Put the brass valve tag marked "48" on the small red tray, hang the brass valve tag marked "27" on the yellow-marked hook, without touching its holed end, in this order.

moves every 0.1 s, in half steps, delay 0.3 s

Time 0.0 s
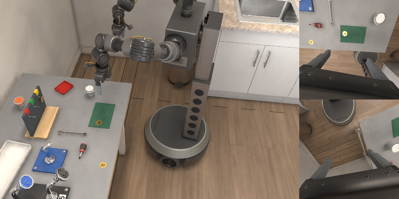C547 R460798654500600500473500404110e502697695 L446791543500600500527500596110e498704513

hold
B500500502
B500500507
B500500515
B500500523
L503500497 B500500531
B500500538
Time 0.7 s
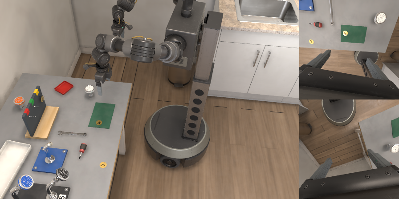C547 R459798653500600500474500404110e501697695 L447791542500600500526500596110e499704513

B500500544
R501500499 L501500499 B500500550
B500500557
B500500564
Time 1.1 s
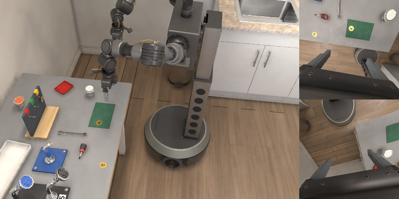C547 R458798642500600500483500401110e497697689 L457791530500600500517500599110e510704507

B500500568
R501498499 B500500574
R501498499 B500500577
L503498500 B500500580
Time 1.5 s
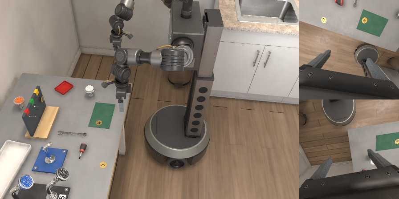C547 R459798623500600500499500400110e490697676 L476791513500600500501500600110e531704499

B500500585
B500500587
B500500588
B500500589
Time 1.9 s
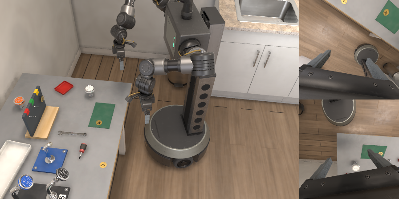C547 R466798598500600500522500402110e484697657 L507791494500600500478500598110e562704493

B500500589
B500500590
B500500588
B500500586
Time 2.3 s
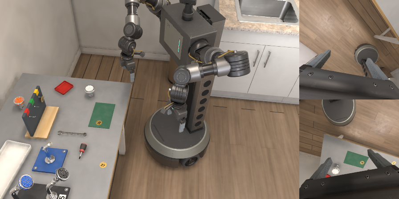C547 R479798573500600500545500411110e482697635 L545791482500600500455500589110e599704495

B500500584
B500500583
B500500578
B500500574
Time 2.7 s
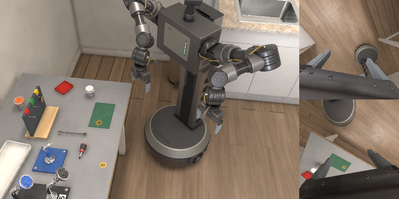C547 R498798552500600500566500425110e486697612 L585791480500600500434500575110e634704506

B500500568
B500500563
L497500500 B500500558
B500500552
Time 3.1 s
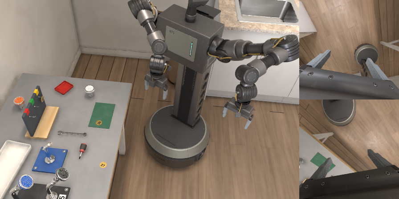C547 R519798537500600500581500441110e494697593 L619791487500600500419500559110e662704523

R499500501 B500500545
B500500537
L497498500 B500500531
B500500523
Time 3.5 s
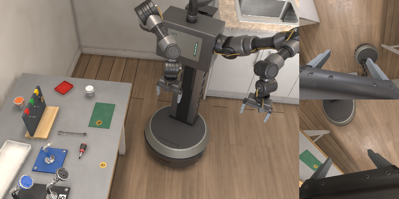C547 R536798530500600500589500455110e502697581 L642791496500600500411500545110e680704540

R497500500 B500500516
R496500501 L496500498
B504500502
B513500500
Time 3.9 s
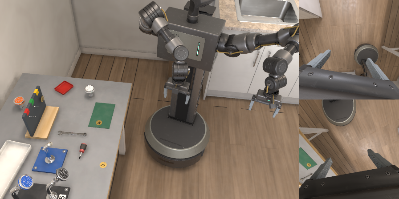C547 R545798528500600500593500462110e508697574 L654791502500600500407500538110e688704550

B526500499
B538500499
B548500499
B557500499
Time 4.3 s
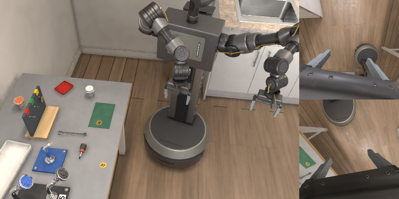C547 R544797525500600500593500463110e508697572 L654791501500600500407500537110e689704550

B564500499
B568500500
B569500500
B569500500
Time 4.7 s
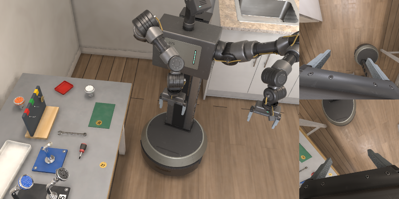C547 R536798505500600500593500463110e501697555 L645791480500600500407500537110e682704532

B564500500
B558500500
B549500499
L501496507 B539500499
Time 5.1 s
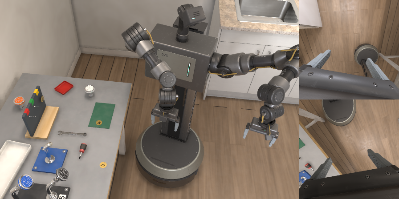C547 R526798479500600500593500463110e490697529 L635791454500600500407500537110e671704506

B528500500
B515500500
B505500496
B500500487
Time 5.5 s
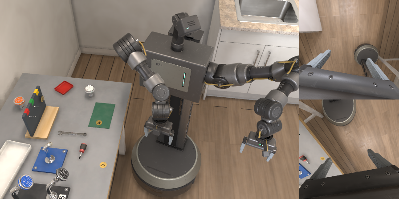C547 R518798461500600500593500463110e483697509 L627791436500600500407500537110e663704487

B499500473
B499500459
R492502497 L493500495 B500500446
L492500497 B500500436
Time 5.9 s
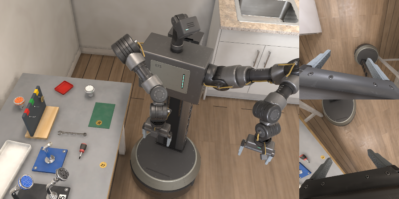C547 R516798460500600500592500461110e480697507 L624791433500600500408500539110e661704481

L494500500 B500500429
B499500423
L500498503 B500500421
B500500420
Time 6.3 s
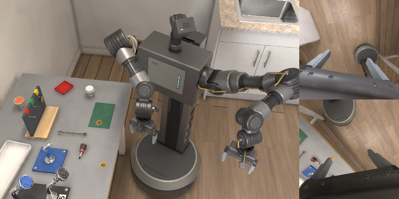C547 R498798466500600500585500447110e472696517 L600791422500600500415500553110e647704466

B500500424
B500500428
B500500436
B500500447
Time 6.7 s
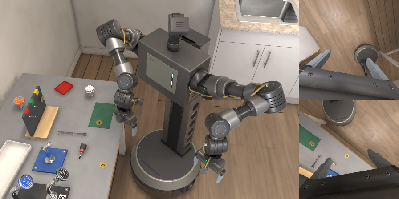C547 R476798480500600500571500429110e462696534 L566791414500600500429500571110e621704446

B500500459
L504500499 B500500471
R503500497 L504500499 B500500486
L506500500
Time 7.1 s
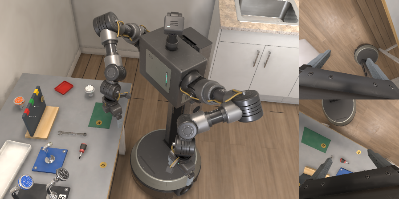C547 R461798493500600500557500418110e457696551 L538791413500600500443500582110e597704434

hold
L503500500
R500500500
hold
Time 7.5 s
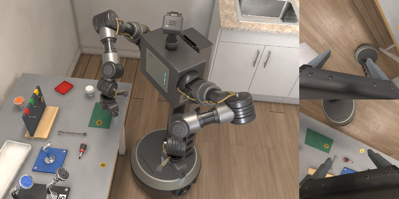C547 R459798496500600500554500416110e456697555 L533791413500600500446500584110e589704432

hold
hold
R491502505500512503460
R479504513498526507460
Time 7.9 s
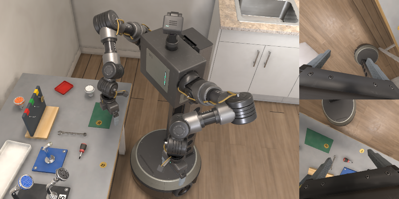C547 R459798496500600500554500416110e456697555 L533791413500600500446500584110e590704432

R459510523498548513460
R444514531496566517460e465512512
R434516537494580521473e458518513
R431516540490584522500e464516513
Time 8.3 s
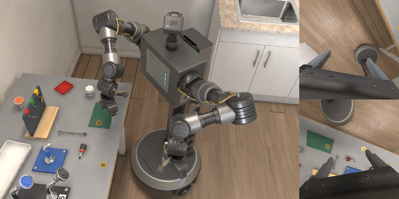C547 R456799498497600500545501410090e455697556 L533791413500600500446500584110e590704432

R430516541489586523500
R430516541484586525500
R430516541482584524500
R430518541479584524500
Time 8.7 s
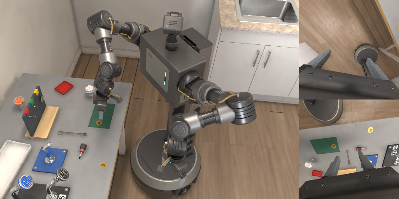C547 R444802504484599500493499400056e448699558 L533791413500600500446500584110e590704432

R428516540476584524500
R431516540473582524500
R430516541469580525500e477514507
R430516541464580526500
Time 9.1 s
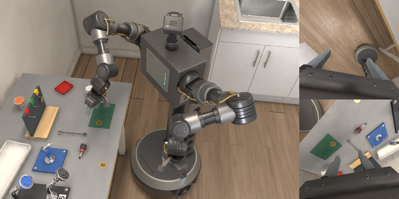C547 R430805512469595502441482421056e443702560 L533791413500600500446500584110e590704432

R431514540462576526500
R431514540459576526500
R430514541459574526500
R431516540456574526500
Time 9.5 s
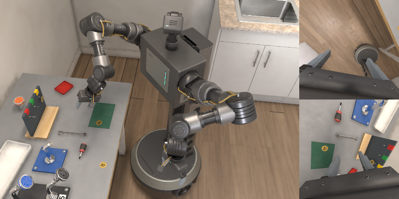C547 R416808520454589503415458468056e438705562 L533791413500600500446500584110e590704432

R431514540452572527500e476528506
R431514540449568527500e477528507
R431514540444566528500
R430514541442566528500
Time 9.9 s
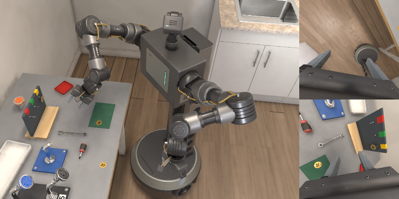C547 R402811528441581505422442526056e432710564 L533791413500600500446500584110e590704432

R431514540440562529500
R431514540439560527500
R432514541436556527500
R431512543436554527500
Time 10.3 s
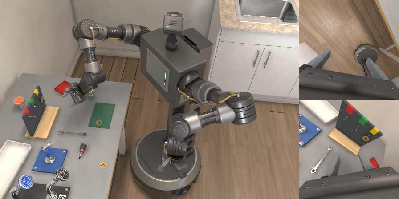C547 R389814536430571505456451575056e426716566 L533791413500600500446500584110e590704432

R428514545445546525500e470536521
R425518545456536520500e472534525
R432516541474520513500
R444514533487510506500
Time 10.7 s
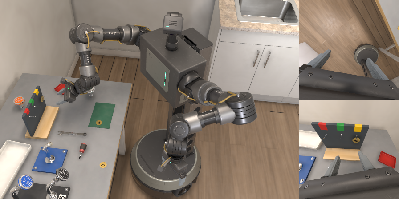C547 R375817543420559506495484599056e420724569 L533791413500600500446500584110e590704432

R466508522
R485504510e486512520
Re488512516
R500500500
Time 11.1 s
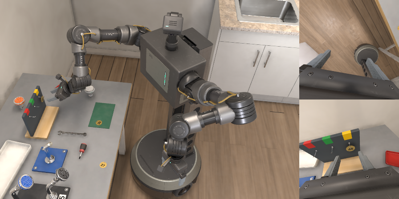C547 R363820551417554508510500600056e415729575 L533791413500600500446500584110e590704432

hold
hold
hold
hold
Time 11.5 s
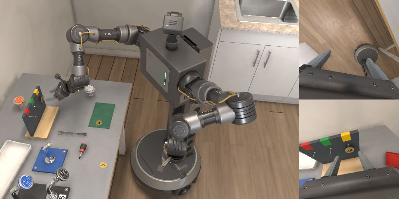C547 R362820552416554508509500600056e412731579 L533791413500600500446500584110e590704432

R494504500
R486512502500500503500
R473524505501500504500
R463534506501500507500e482546516
R457534506e476556527
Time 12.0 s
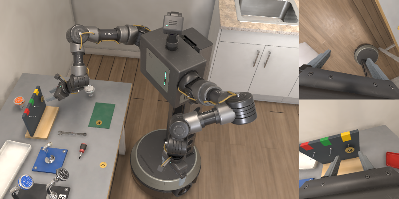C547 R361821552416554508509500600056e412732579 L533791413500600500446500584110e590704432

R460532506500498506500e477552531
R469522504e483538526
R479518503e487530522
R486510502500500500500e491522516
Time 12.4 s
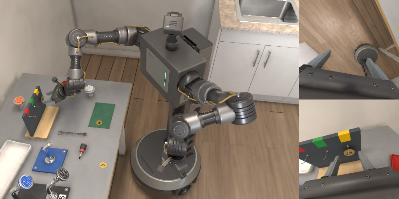C547 R354827553415551508510500600056e409740581 L533791413500600500446500584110e590704432

R490504501e492516515
hold
hold
hold
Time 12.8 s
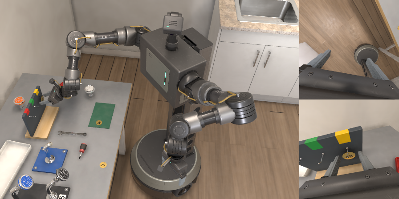C547 R350830553414550508509500600056e407746585 L533791413500600500446500584110e590704432

hold
hold
R500500500
R500500500500500500479
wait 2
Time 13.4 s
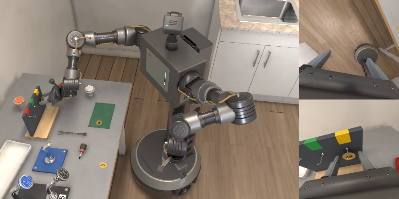C547 R350830553414550508509500600056e406747587 L533791413500600500446500584110e590704432

hold
hold
hold
R503500500500500497500
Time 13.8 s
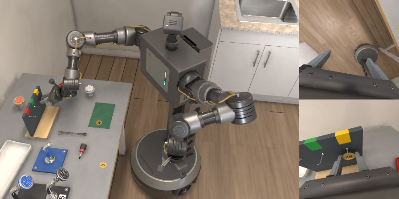C547 R349830553414550508509500600037e406747587 L533791413500600500446500584110e590704432

R504500499499500493500e495502518
R507498499498500486500e489502533
R510498502497500479500
R511498501497500473500
R514500501498500467500
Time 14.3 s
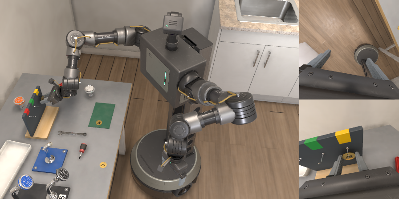C547 R350830553415553508509500600037e406747588 L533791413500600500446500584110e590704432

R517498498498500467500
R517494498498500470500
R514492498497500476500
R513492499498500480500
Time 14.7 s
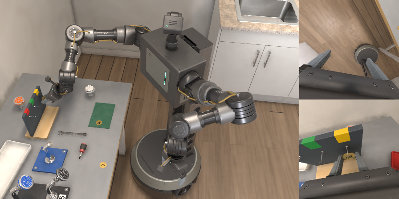C547 R353830553427568507509500600037e404744595 L533791413500600500446500584110e590704432

R511490501498500483500
R513488499498500483500
R516486500497500484500
R521484500498500483500
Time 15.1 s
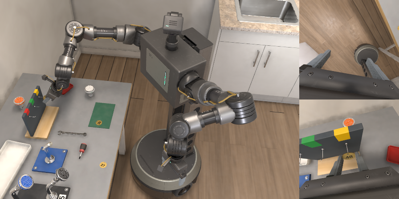C547 R355828553438579506509500600037e404741599 L533791413500600500446500584110e590704432

R536480508497502481500
R551476519494506478500e504466531
R564480542490510471500e502466560
R566484565485512465500e502474589
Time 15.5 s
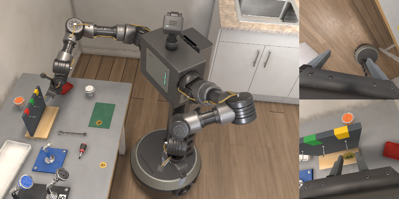C547 R359826552448585504509500600037e404739602 L533791413500600500446500584110e590704432

R550496592485516459500e500496618
R527504609485518459500e504512625
R507512619487518458500e508522621
R496520622488518460500e513526608
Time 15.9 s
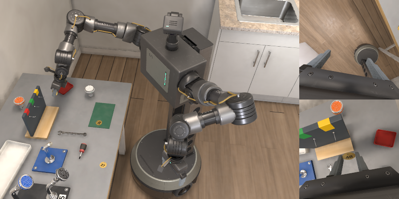C547 R371822561465594501516505599037e404733612 L533791413500600500446500584110e590704432

R487526621490518458500
R482534615491518457500
R476538609493516458500
R476542599495516464500
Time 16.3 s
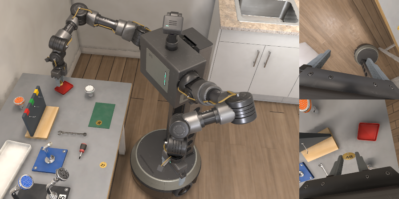C547 R372824584492600495529507595037e406736636 L533791413500600500446500584110e590704432

R478536575497512473500
R486530550498508480500
R494520524
R498514510
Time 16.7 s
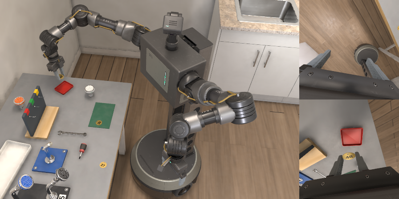C547 R368832605517598490541502591037e406743643 L533791413500600500446500584110e590704432

R501506501
hold
R500500500
hold
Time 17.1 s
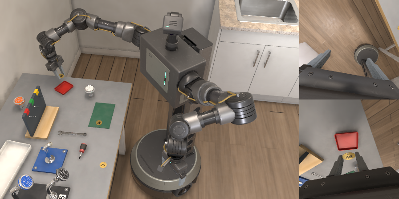C547 R366836609523597489543500590037e405747639 L533791413500600500446500584110e590704432

hold
R501510499
R501522499
R501544499
R500558497
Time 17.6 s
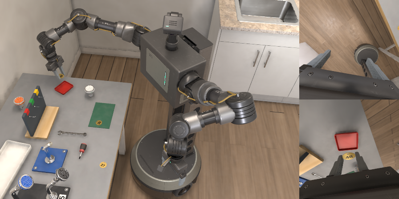C547 R366836609523597489543500590037e405747639 L533791413500600500446500584110e590704432

R502568496500502500500
R502566496
R501560499
R501550499500500500500
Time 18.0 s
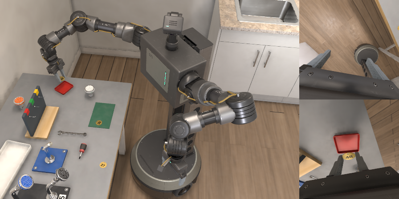C547 R367843609523597489543500590037e404751638 L533791413500600500446500584110e590704432

R500540500
R500532500
R500524500
R500516500
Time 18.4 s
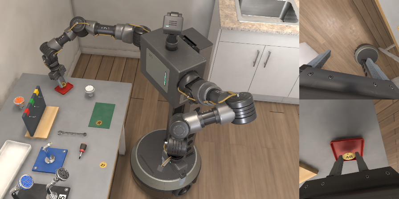C547 R367855609523597489544500590037e403759636 L533791413500600500446500584110e590704432

R500508500
R500504500
hold
hold
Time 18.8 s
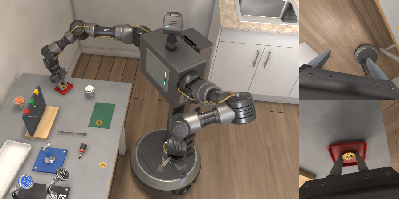C547 R367860608523597489544500590037e403762635 L533791413500600500446500584110e590704432

R500502500500500500506
hold
hold
hold
hold
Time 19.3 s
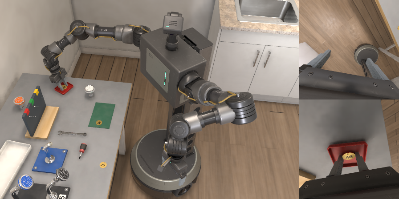C547 R367861608523597489544500590037e403762634 L533791413500600500446500584110e590704432

hold
R500492500500500500509 L500500500500500500460
R500480500 L500500500500500500460
R500460500 L500500500500500500460
R504444496499498501500
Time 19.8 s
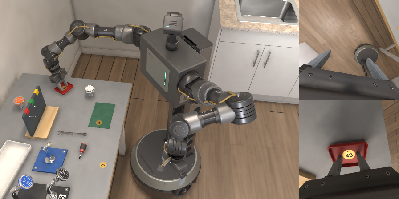C547 R367860608523597489544500590050e403762634 L533791413500600500446500584110e590704432

R514432482496494504500 L500500500500500500460
R526428469490488506500 L500498500500500500460
R541426447485478510500 L501498501500500500460
R554426431481472514500 L501498501500500500460
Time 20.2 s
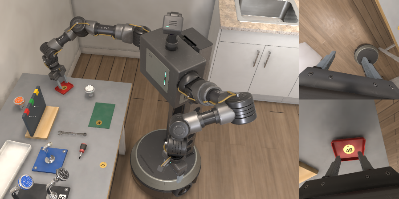C547 R367853608523597488543501590052e403758637 L533791413500600500446500584074e590704432

R562424419479468519500 L501500501500500500462
R565426416478468520500
R565436413478468520500
R565448408478468520500
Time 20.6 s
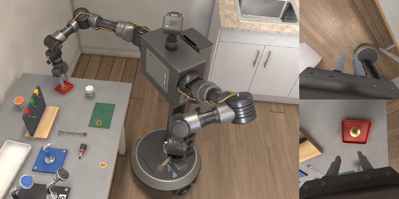C547 R375838597517597482529513595052e407750647 L533791413500600500446500584017e590704432

R565468402479468521500
R567484395480468523500e491496478
R567498392482468524500e485498465
R568502386481468527500e480500451
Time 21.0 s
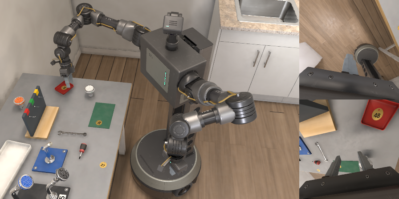C547 R388826580508595470505529595052e410747654 L533791413500600500446500584000e590704432

R566504388483470529500
R568504389484470527500
R568502389486470529500
R568502389487470530500e478508397
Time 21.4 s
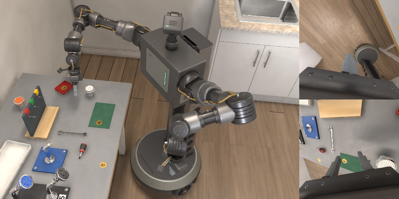C547 R401826559499591460478539589052e407746648 L533791413500600500446500584000e590704432

R566502388485470532500e484502386
R566504391487472533500e490506380
R568506389488472535500
R566508391489474533500
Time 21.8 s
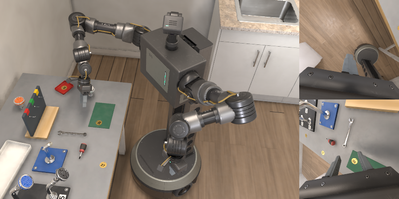C547 R414826537490586450453540579052e402748630 L533791413500600500446500584000e590704432

R562516392491476535500
R562520392491476535500e527526361
R562522392492476536500e538528362
R562522392493478538500e549530363
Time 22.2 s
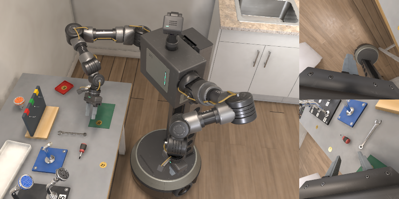C547 R427827516481579441431532565052e402750605 L533791413500600500446500584000e590704432

R560524393493478538500e559532373 L500500500
R557528396493480538500e562534380
R552546408495484531500e563546402
R547556421496488522500
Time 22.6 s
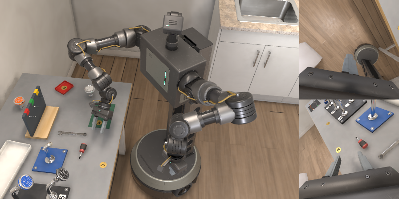C547 R439832494473570434416516552052e409755578 L533791413500600500446500584000e590703432

R532562445498494513500
R519558467
R508540485
R503522495
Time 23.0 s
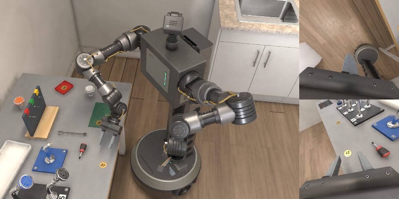C547 R450841477467562429409501542052e421763558 L533791413500600500446500584000e590704432

hold
hold
hold
hold
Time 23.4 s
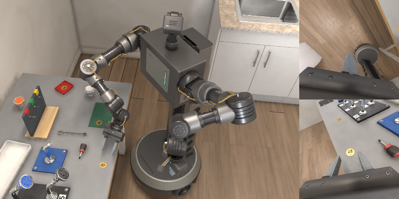C547 R451847473467562429409500542052e425769553 L533791413500600500446500584000e590704432

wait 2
L504500499
L507502496501500504500
L513506494502500506500
L517508493504500507500
L522512491505500509500
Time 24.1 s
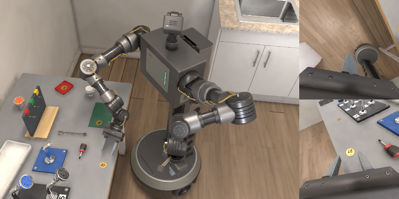C547 R451847473467562429409500542052e425769553 L533791413500600500446500584000e590704432

L525516492508502512500
L526524493509502513500e553544496
L523530496509504516500e554552495
R500500500 L518538500510508518500
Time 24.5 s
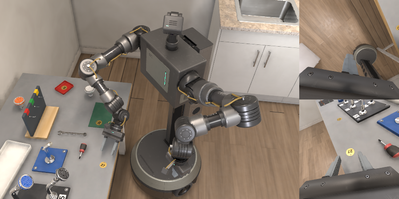C547 R451847473467562429409500542052e425769554 L536793411495600503446495584000e596708431

L511544504513510521500
L505552509514514522500
L492558515514516525500e539598487
L477564523514522525500e527608482
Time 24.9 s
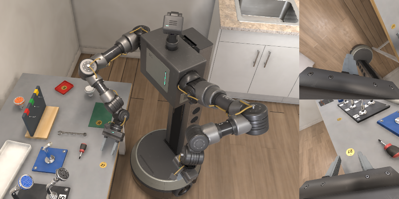C547 R451847473467562429409500542052e425769553 L541798410485598509450484585000e607718430

L461570532514528528500e510616478
L447578539515536529500e490618474
L431580548514542531500
L419582559512550532500e451618469
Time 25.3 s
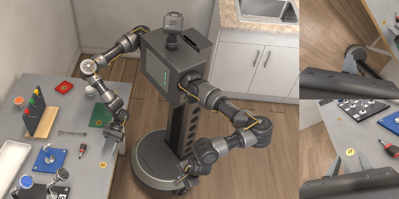C547 R451848473467562429409500542052e425770554 L540809413471593521463468587000e615737427

L404578569509556535500e430610469
L392568577506562534500e406596469
L387558584502564533500e391576471
L384546587497566532500e378560474
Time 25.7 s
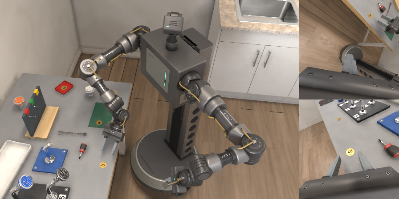C547 R451847473467562429409500542052e425770554 L528825422461583540496455589000e610760422

L387534587491568532500e369542479
L394524586488572532500e357522483
L403516581484572530500e353502488
L412510570481570527500e357482496
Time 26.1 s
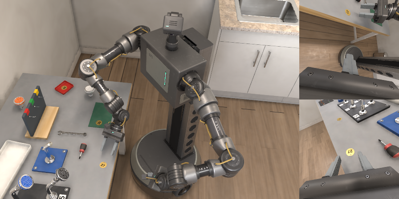C547 R451848473467562429409500542052e425770554 L506837437464573558543458580000e589776416

L421504559477570526500e362468504
L431498545475568523500e368448510
L441494533472564520500e379440517
L448492520471562518500e387432523
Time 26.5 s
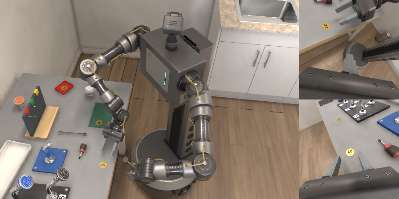C547 R451848473467562429409500542052e425770554 L487841453480573565583477551000e561778414

L456488507471558515500e398430526
L461486495471552512500e413428532
L468482488471546510500e427432532
L471480483474540507500e439434530
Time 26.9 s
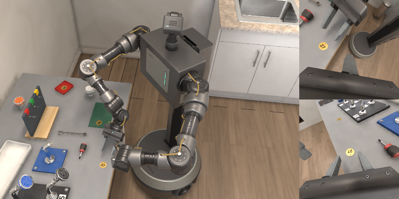C547 R451848473467562429409500542052e425770554 L474840460497583556599496512000e537767417

Re502494496 L476480479476534506500e449438529
L480480478480530504500e460448527
L484480479481524503500e467454526
L488484484486518502500e478464520
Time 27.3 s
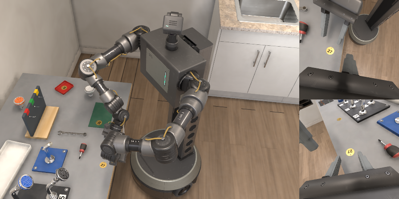C547 R451848473467562429409500542052e425770554 L467837458506592539598502479000e522754423

L489490488490512501500
L495494494494506500500
L500498497
hold
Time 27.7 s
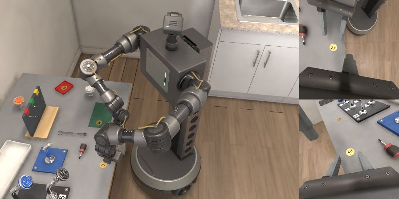C547 R451848473467562429409500542052e425769553 L464834454510596526593501462000e515745428

hold
hold
L490508506
L479518513
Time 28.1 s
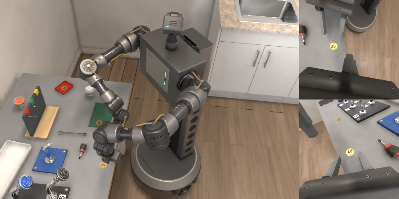C547 R451848473467562429409500542052e425769553 L463833453511597524592500460000e514743429

L463534525
L453546531
L442556538499502501500
L441556539
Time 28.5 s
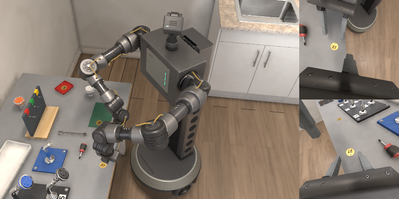C547 R451847473467562429409500542052e425769553 L462834454511597524592500460000e512744430

L450548534
L463534525
L479520513
hold
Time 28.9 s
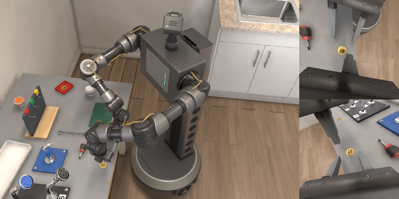C547 R451848473467562429409500542052e425769553 L452844460511597523591500459000e501752438

L500504500
hold
hold
hold
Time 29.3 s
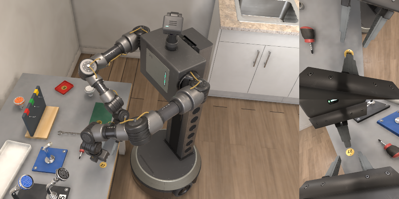C547 R451848473467562429409500542052e425769553 L446849464511597523591500459000e496756443

L500504497
L499512496
L499524493
L498532491
L498536489
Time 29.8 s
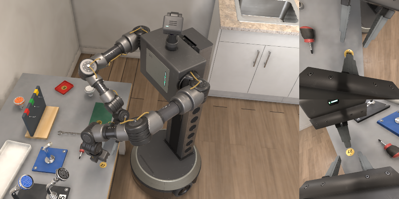C547 R451848473467562429409500542052e425769553 L446849464510597523591500459000e496756443

L498536489503500500500
L499530493
L499524496500498500500
L499518499
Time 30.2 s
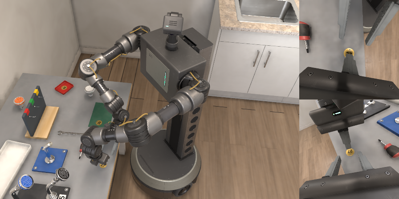C547 R451848473467562429409500542052e425769553 L446855462511597523591500459000e495760444

L500512500
L500510500
L500506500
L500504500
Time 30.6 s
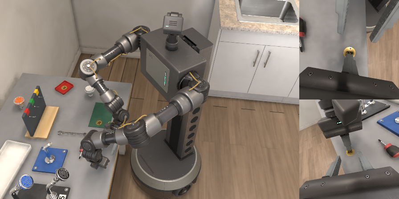C547 R451848473467562429409500542052e425769553 L446860461510596524592500460000e494764445

hold
hold
L500506500
L500506497
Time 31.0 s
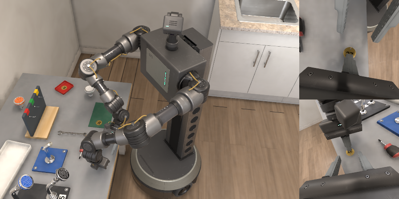C547 R451847474467562429409500542052e425769553 L446861461510597524592500460000e494764445

hold
L500508497
L499508496
hold
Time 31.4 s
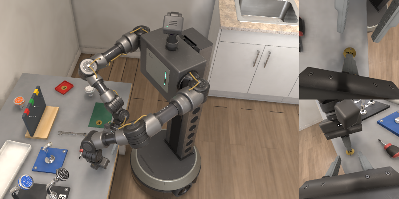C547 R451847474467562429409500542052e425769553 L446861461510597524592500460000e494764445

hold
hold
hold
R498506494
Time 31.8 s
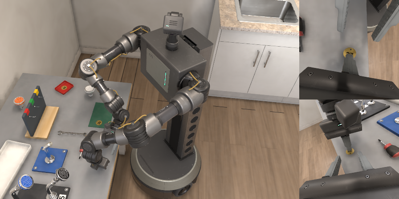C547 R451847474467562429409500542052e425769553 L446861460510596524592500460000e494765445

R494510487
R490520480500498500500
R486526472
R484532466500498500500
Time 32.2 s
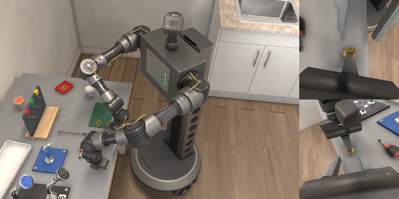C547 R451848473467562429409500542052e425769553 L446861460510596524592500460000e494765445

R484532464500498500500
R484532466e510522494
R485530471500498500500e507534502
R487524474e507532502
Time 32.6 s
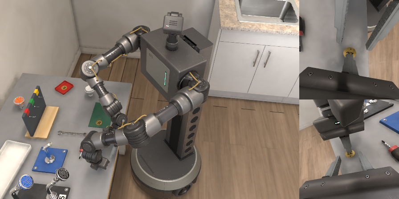C547 R449852468467562428409500542052e427771551 L446861460510596524592500460000e494765445

R491520481
R495514486
R496512493
hold
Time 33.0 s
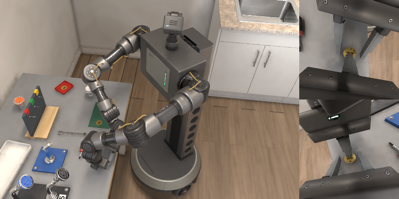C547 R446858463468562428409500541052e429776551 L446861460510596524592500460000e494764445

R496504498
R499502499
hold
hold
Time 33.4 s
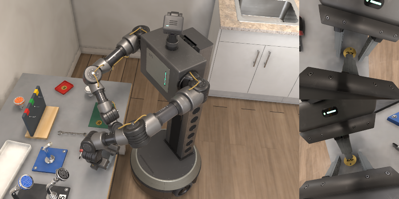C547 R445860461468562428409500540052e430778550 L446861460510596524592500460000e494764445

R499502499500500500483
L500508497
hold
hold
hold
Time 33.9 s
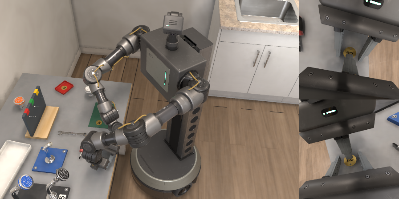C547 R445860461468561428409500540052e430778550 L446861460510597524592500460000e494765445

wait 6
L500502497
L499496496
L499478490
L501458486
R500498500 L507436478
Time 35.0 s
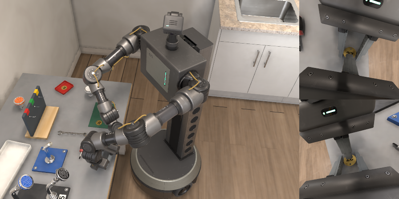C547 R445860461468561428409500540037e430778550 L446861460510597524592500460000e494765445

R500492500 L514420471
R500480500 L525410465
R500470500 L535408461e543430462
R501460501499504496500 L549414459e555434457
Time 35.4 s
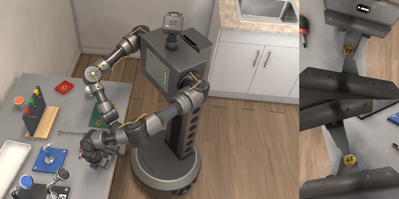C547 R445860461468561428409500540037e430778550 L446854457510597524592500460000e495760443

R501454501498510489500 L562424458e562440456
R500442500496522474500 L570434459e571450453
R500432500495532461500 L572442460e572456458
R498428507493540453500 L559456470
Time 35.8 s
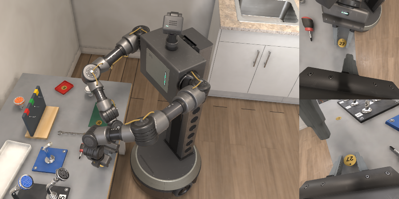C547 R445855461468562428409501541037e428775551 L452837450510597524592501460000e504747436

R493430517493546450500 L541470480
R481440533492550449500e485500522 L520484490
R472454546493550450500
R462464560493552450500
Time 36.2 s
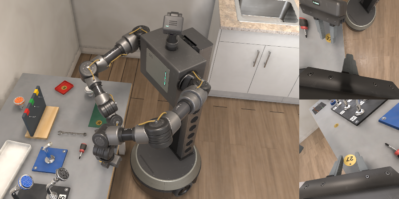C547 R445843461469566432421522557037e425774554 L465826442510597524592501460000e517738427

R459470566494554451500
R458470570496556453500e468476539
R459472571497556454500e465448539
R459472571496556456500e463420543
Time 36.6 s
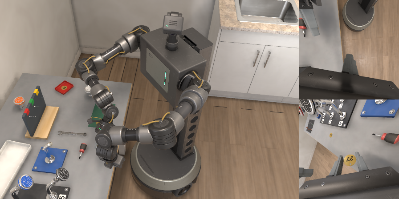C547 R440833469471573438455547576037e421775560 L468824441510597524592500460000e520737426

R457472573496558456500e463410549 L500500500
R459472571497558457500e470416548
R457470573498560459500e476426551
R459472571498560462500e480430553
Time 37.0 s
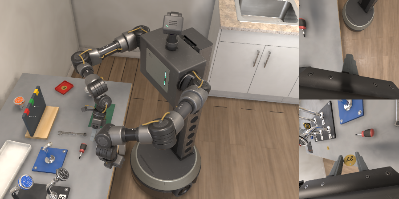C547 R432827483474580446502557582037e414767569 L468824441510597524592500460000e520737426

R456472571498560462500e481436560
R456478571498560462500e482454561
R455482570499562463500e485458561
R449492569501564467500e487472557
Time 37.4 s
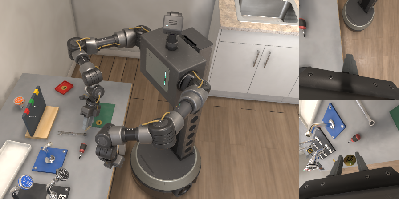C547 R424821496476585454549552570037e408752579 L468824441510597524592500460000e520736426

R446500566502564469500e488486553
R444508566502564469500
R444508566500564470500e490496555
R442508567500566473500e493488552
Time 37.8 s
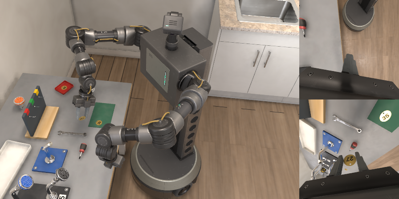C547 R415817510480590462584536541037e405743591 L468824441510597524592500460000e520737426

R442508567502566475500e494490548
R445508565504566478500e495500539
R444508566504568478500e499486533
R444508566506568479500e501482531
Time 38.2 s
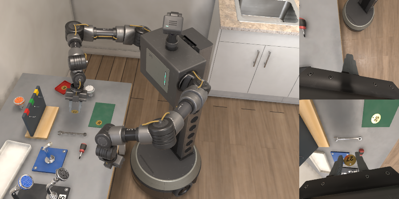C547 R404819523483594470598518500037e403742601 L468824441510597524592500460000e520737426

R442508567504570480500e502478530
R444508566505570482500e500492524
R441508563507568483500e500494518
R437510553508570485500e501492499
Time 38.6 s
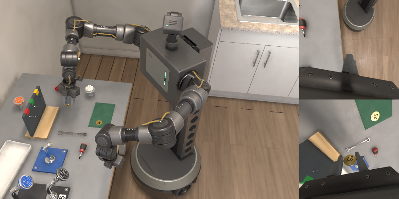C547 R393820536487597480590503457037e403740609 L468824441510597524592500460000e520737426

R432514541508570488500e503494482
R426514525508570491500
R427516517509566492500
R436512509507556493500
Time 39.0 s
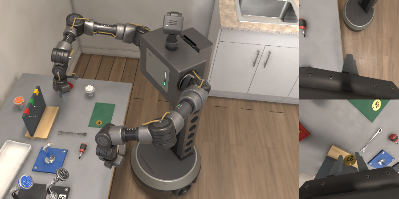C547 R381822548491599489561496421037e403739612 L468824441510597524592500460000e520737426

R451510506506542495500
R471506504503524497500
R487504503503512500500
hold
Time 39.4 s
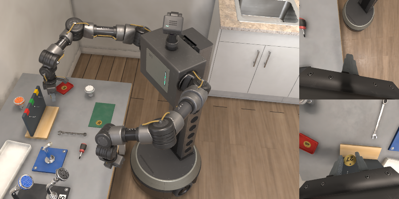C547 R367825552495600498520499402037e403741603 L468824441510597524592500460000e520737426

hold
hold
R496500501
R493500501499500499500
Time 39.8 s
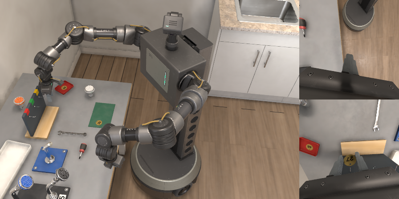C547 R363826552496600500508500400037e404743598 L468824441510597524592500460000e520737426

R489502502499500496500
R486502502500500494500
R483502502
R484500500500500497500
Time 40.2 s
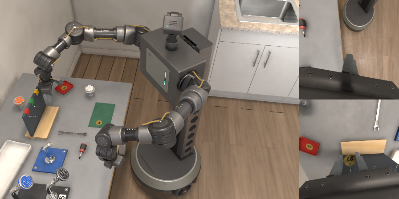C547 R363826553496600500509500400037e404743598 L468824441510597524592500460000e520737426

R487504503499500501500
R490506504498500504500
R490508504498500507500
R492506499499500508500
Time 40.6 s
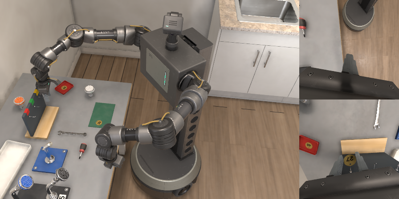C547 R360826553499600500508500400037e404744594 L468824441510597524592500460000e520737426

R490508501501500510500
R490508501499500511500
R490508501498500513500
R490506501499500514500
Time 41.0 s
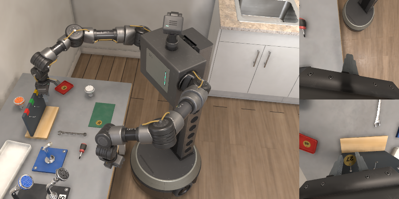C547 R358828553495600499509499400037e404745595 L468824441510597524592500460000e520737426

R486506502499500520500
R483504502497500527500
R483504502497500532500
R484502500497500532500
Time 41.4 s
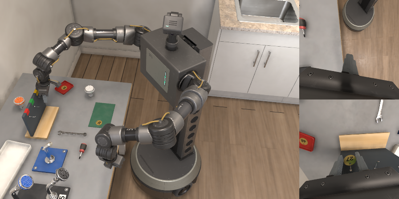C547 R356829553487599499509500400037e403745599 L468824441510597524592500460000e520737426

R487502501497500527500
R490502501497500518500
R494500500499500511500
R497500500
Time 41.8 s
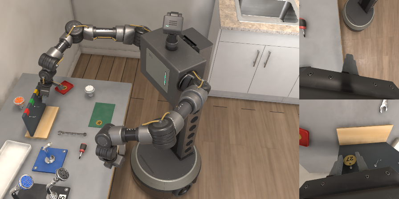C547 R353830554468595497509500400037e402746606 L468824441510597524592500460000e520737426

hold
hold
R500500500500500500521
hold
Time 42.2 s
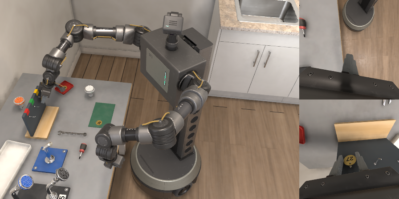C547 R351830553459591496509500400037e402746608 L468824441510597524592500460000e520737426

hold
hold
hold
hold
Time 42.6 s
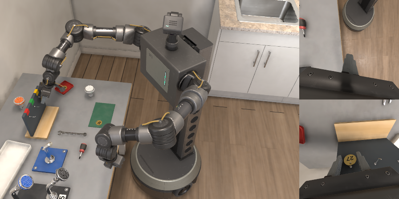C547 R351831553459591496509500400051e402746608 L468824441510597524592500460000e520737426

hold
hold
R506496500500500500532
R513490499
R520484498
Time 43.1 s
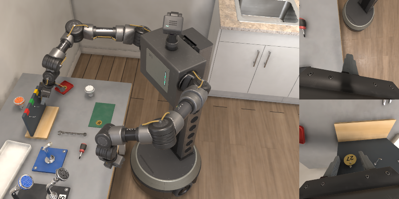C547 R351831553459591496509500400058e402746608 L468824441510597524592500460000e520737426

R529478496499500499500
R538476488499500496500
R547476477499500490500
R558478460500498484500
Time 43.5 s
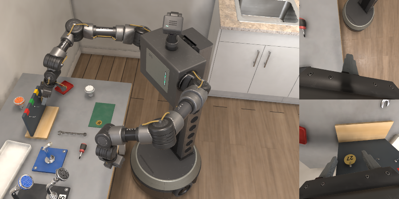C547 R354829553459591496509500400082e402745609 L468824441510597524592500460000e520737426

R568480447498500480500
R574480439497500476500
R577480437499500474500
R573480438499500474500e507506448
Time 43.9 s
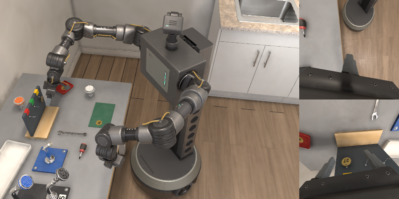C547 R363824548466594495509498400090e402742608 L468824441510597524592500460000e520737426

R569484442497500476500e506516452
R552488456498500480500e504522465
R536492471499500487500
R518494484
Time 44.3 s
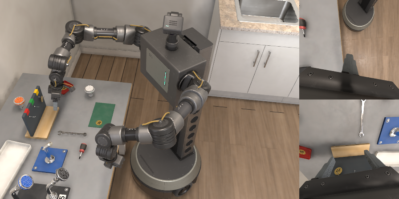C547 R378820536482598494508495400090e404741598 L468824441510597524592500460000e520737426

R507498493500500497500
hold
hold
hold
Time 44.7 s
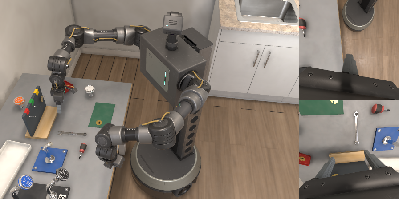C547 R384818530489599493508494400090e405744593 L468824441510597524592500460000e520736426

hold
hold
hold
hold
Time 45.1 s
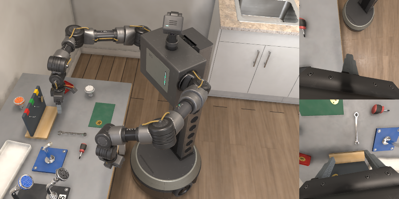C547 R384819530490599493508494400090e405744592 L468824441510597524592500460000e520737426

hold
hold
hold
hold
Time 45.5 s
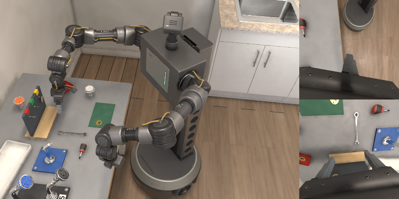C547 R384819530490599493508494400090e405744592 L468824441510597524592500460000e520737426

done
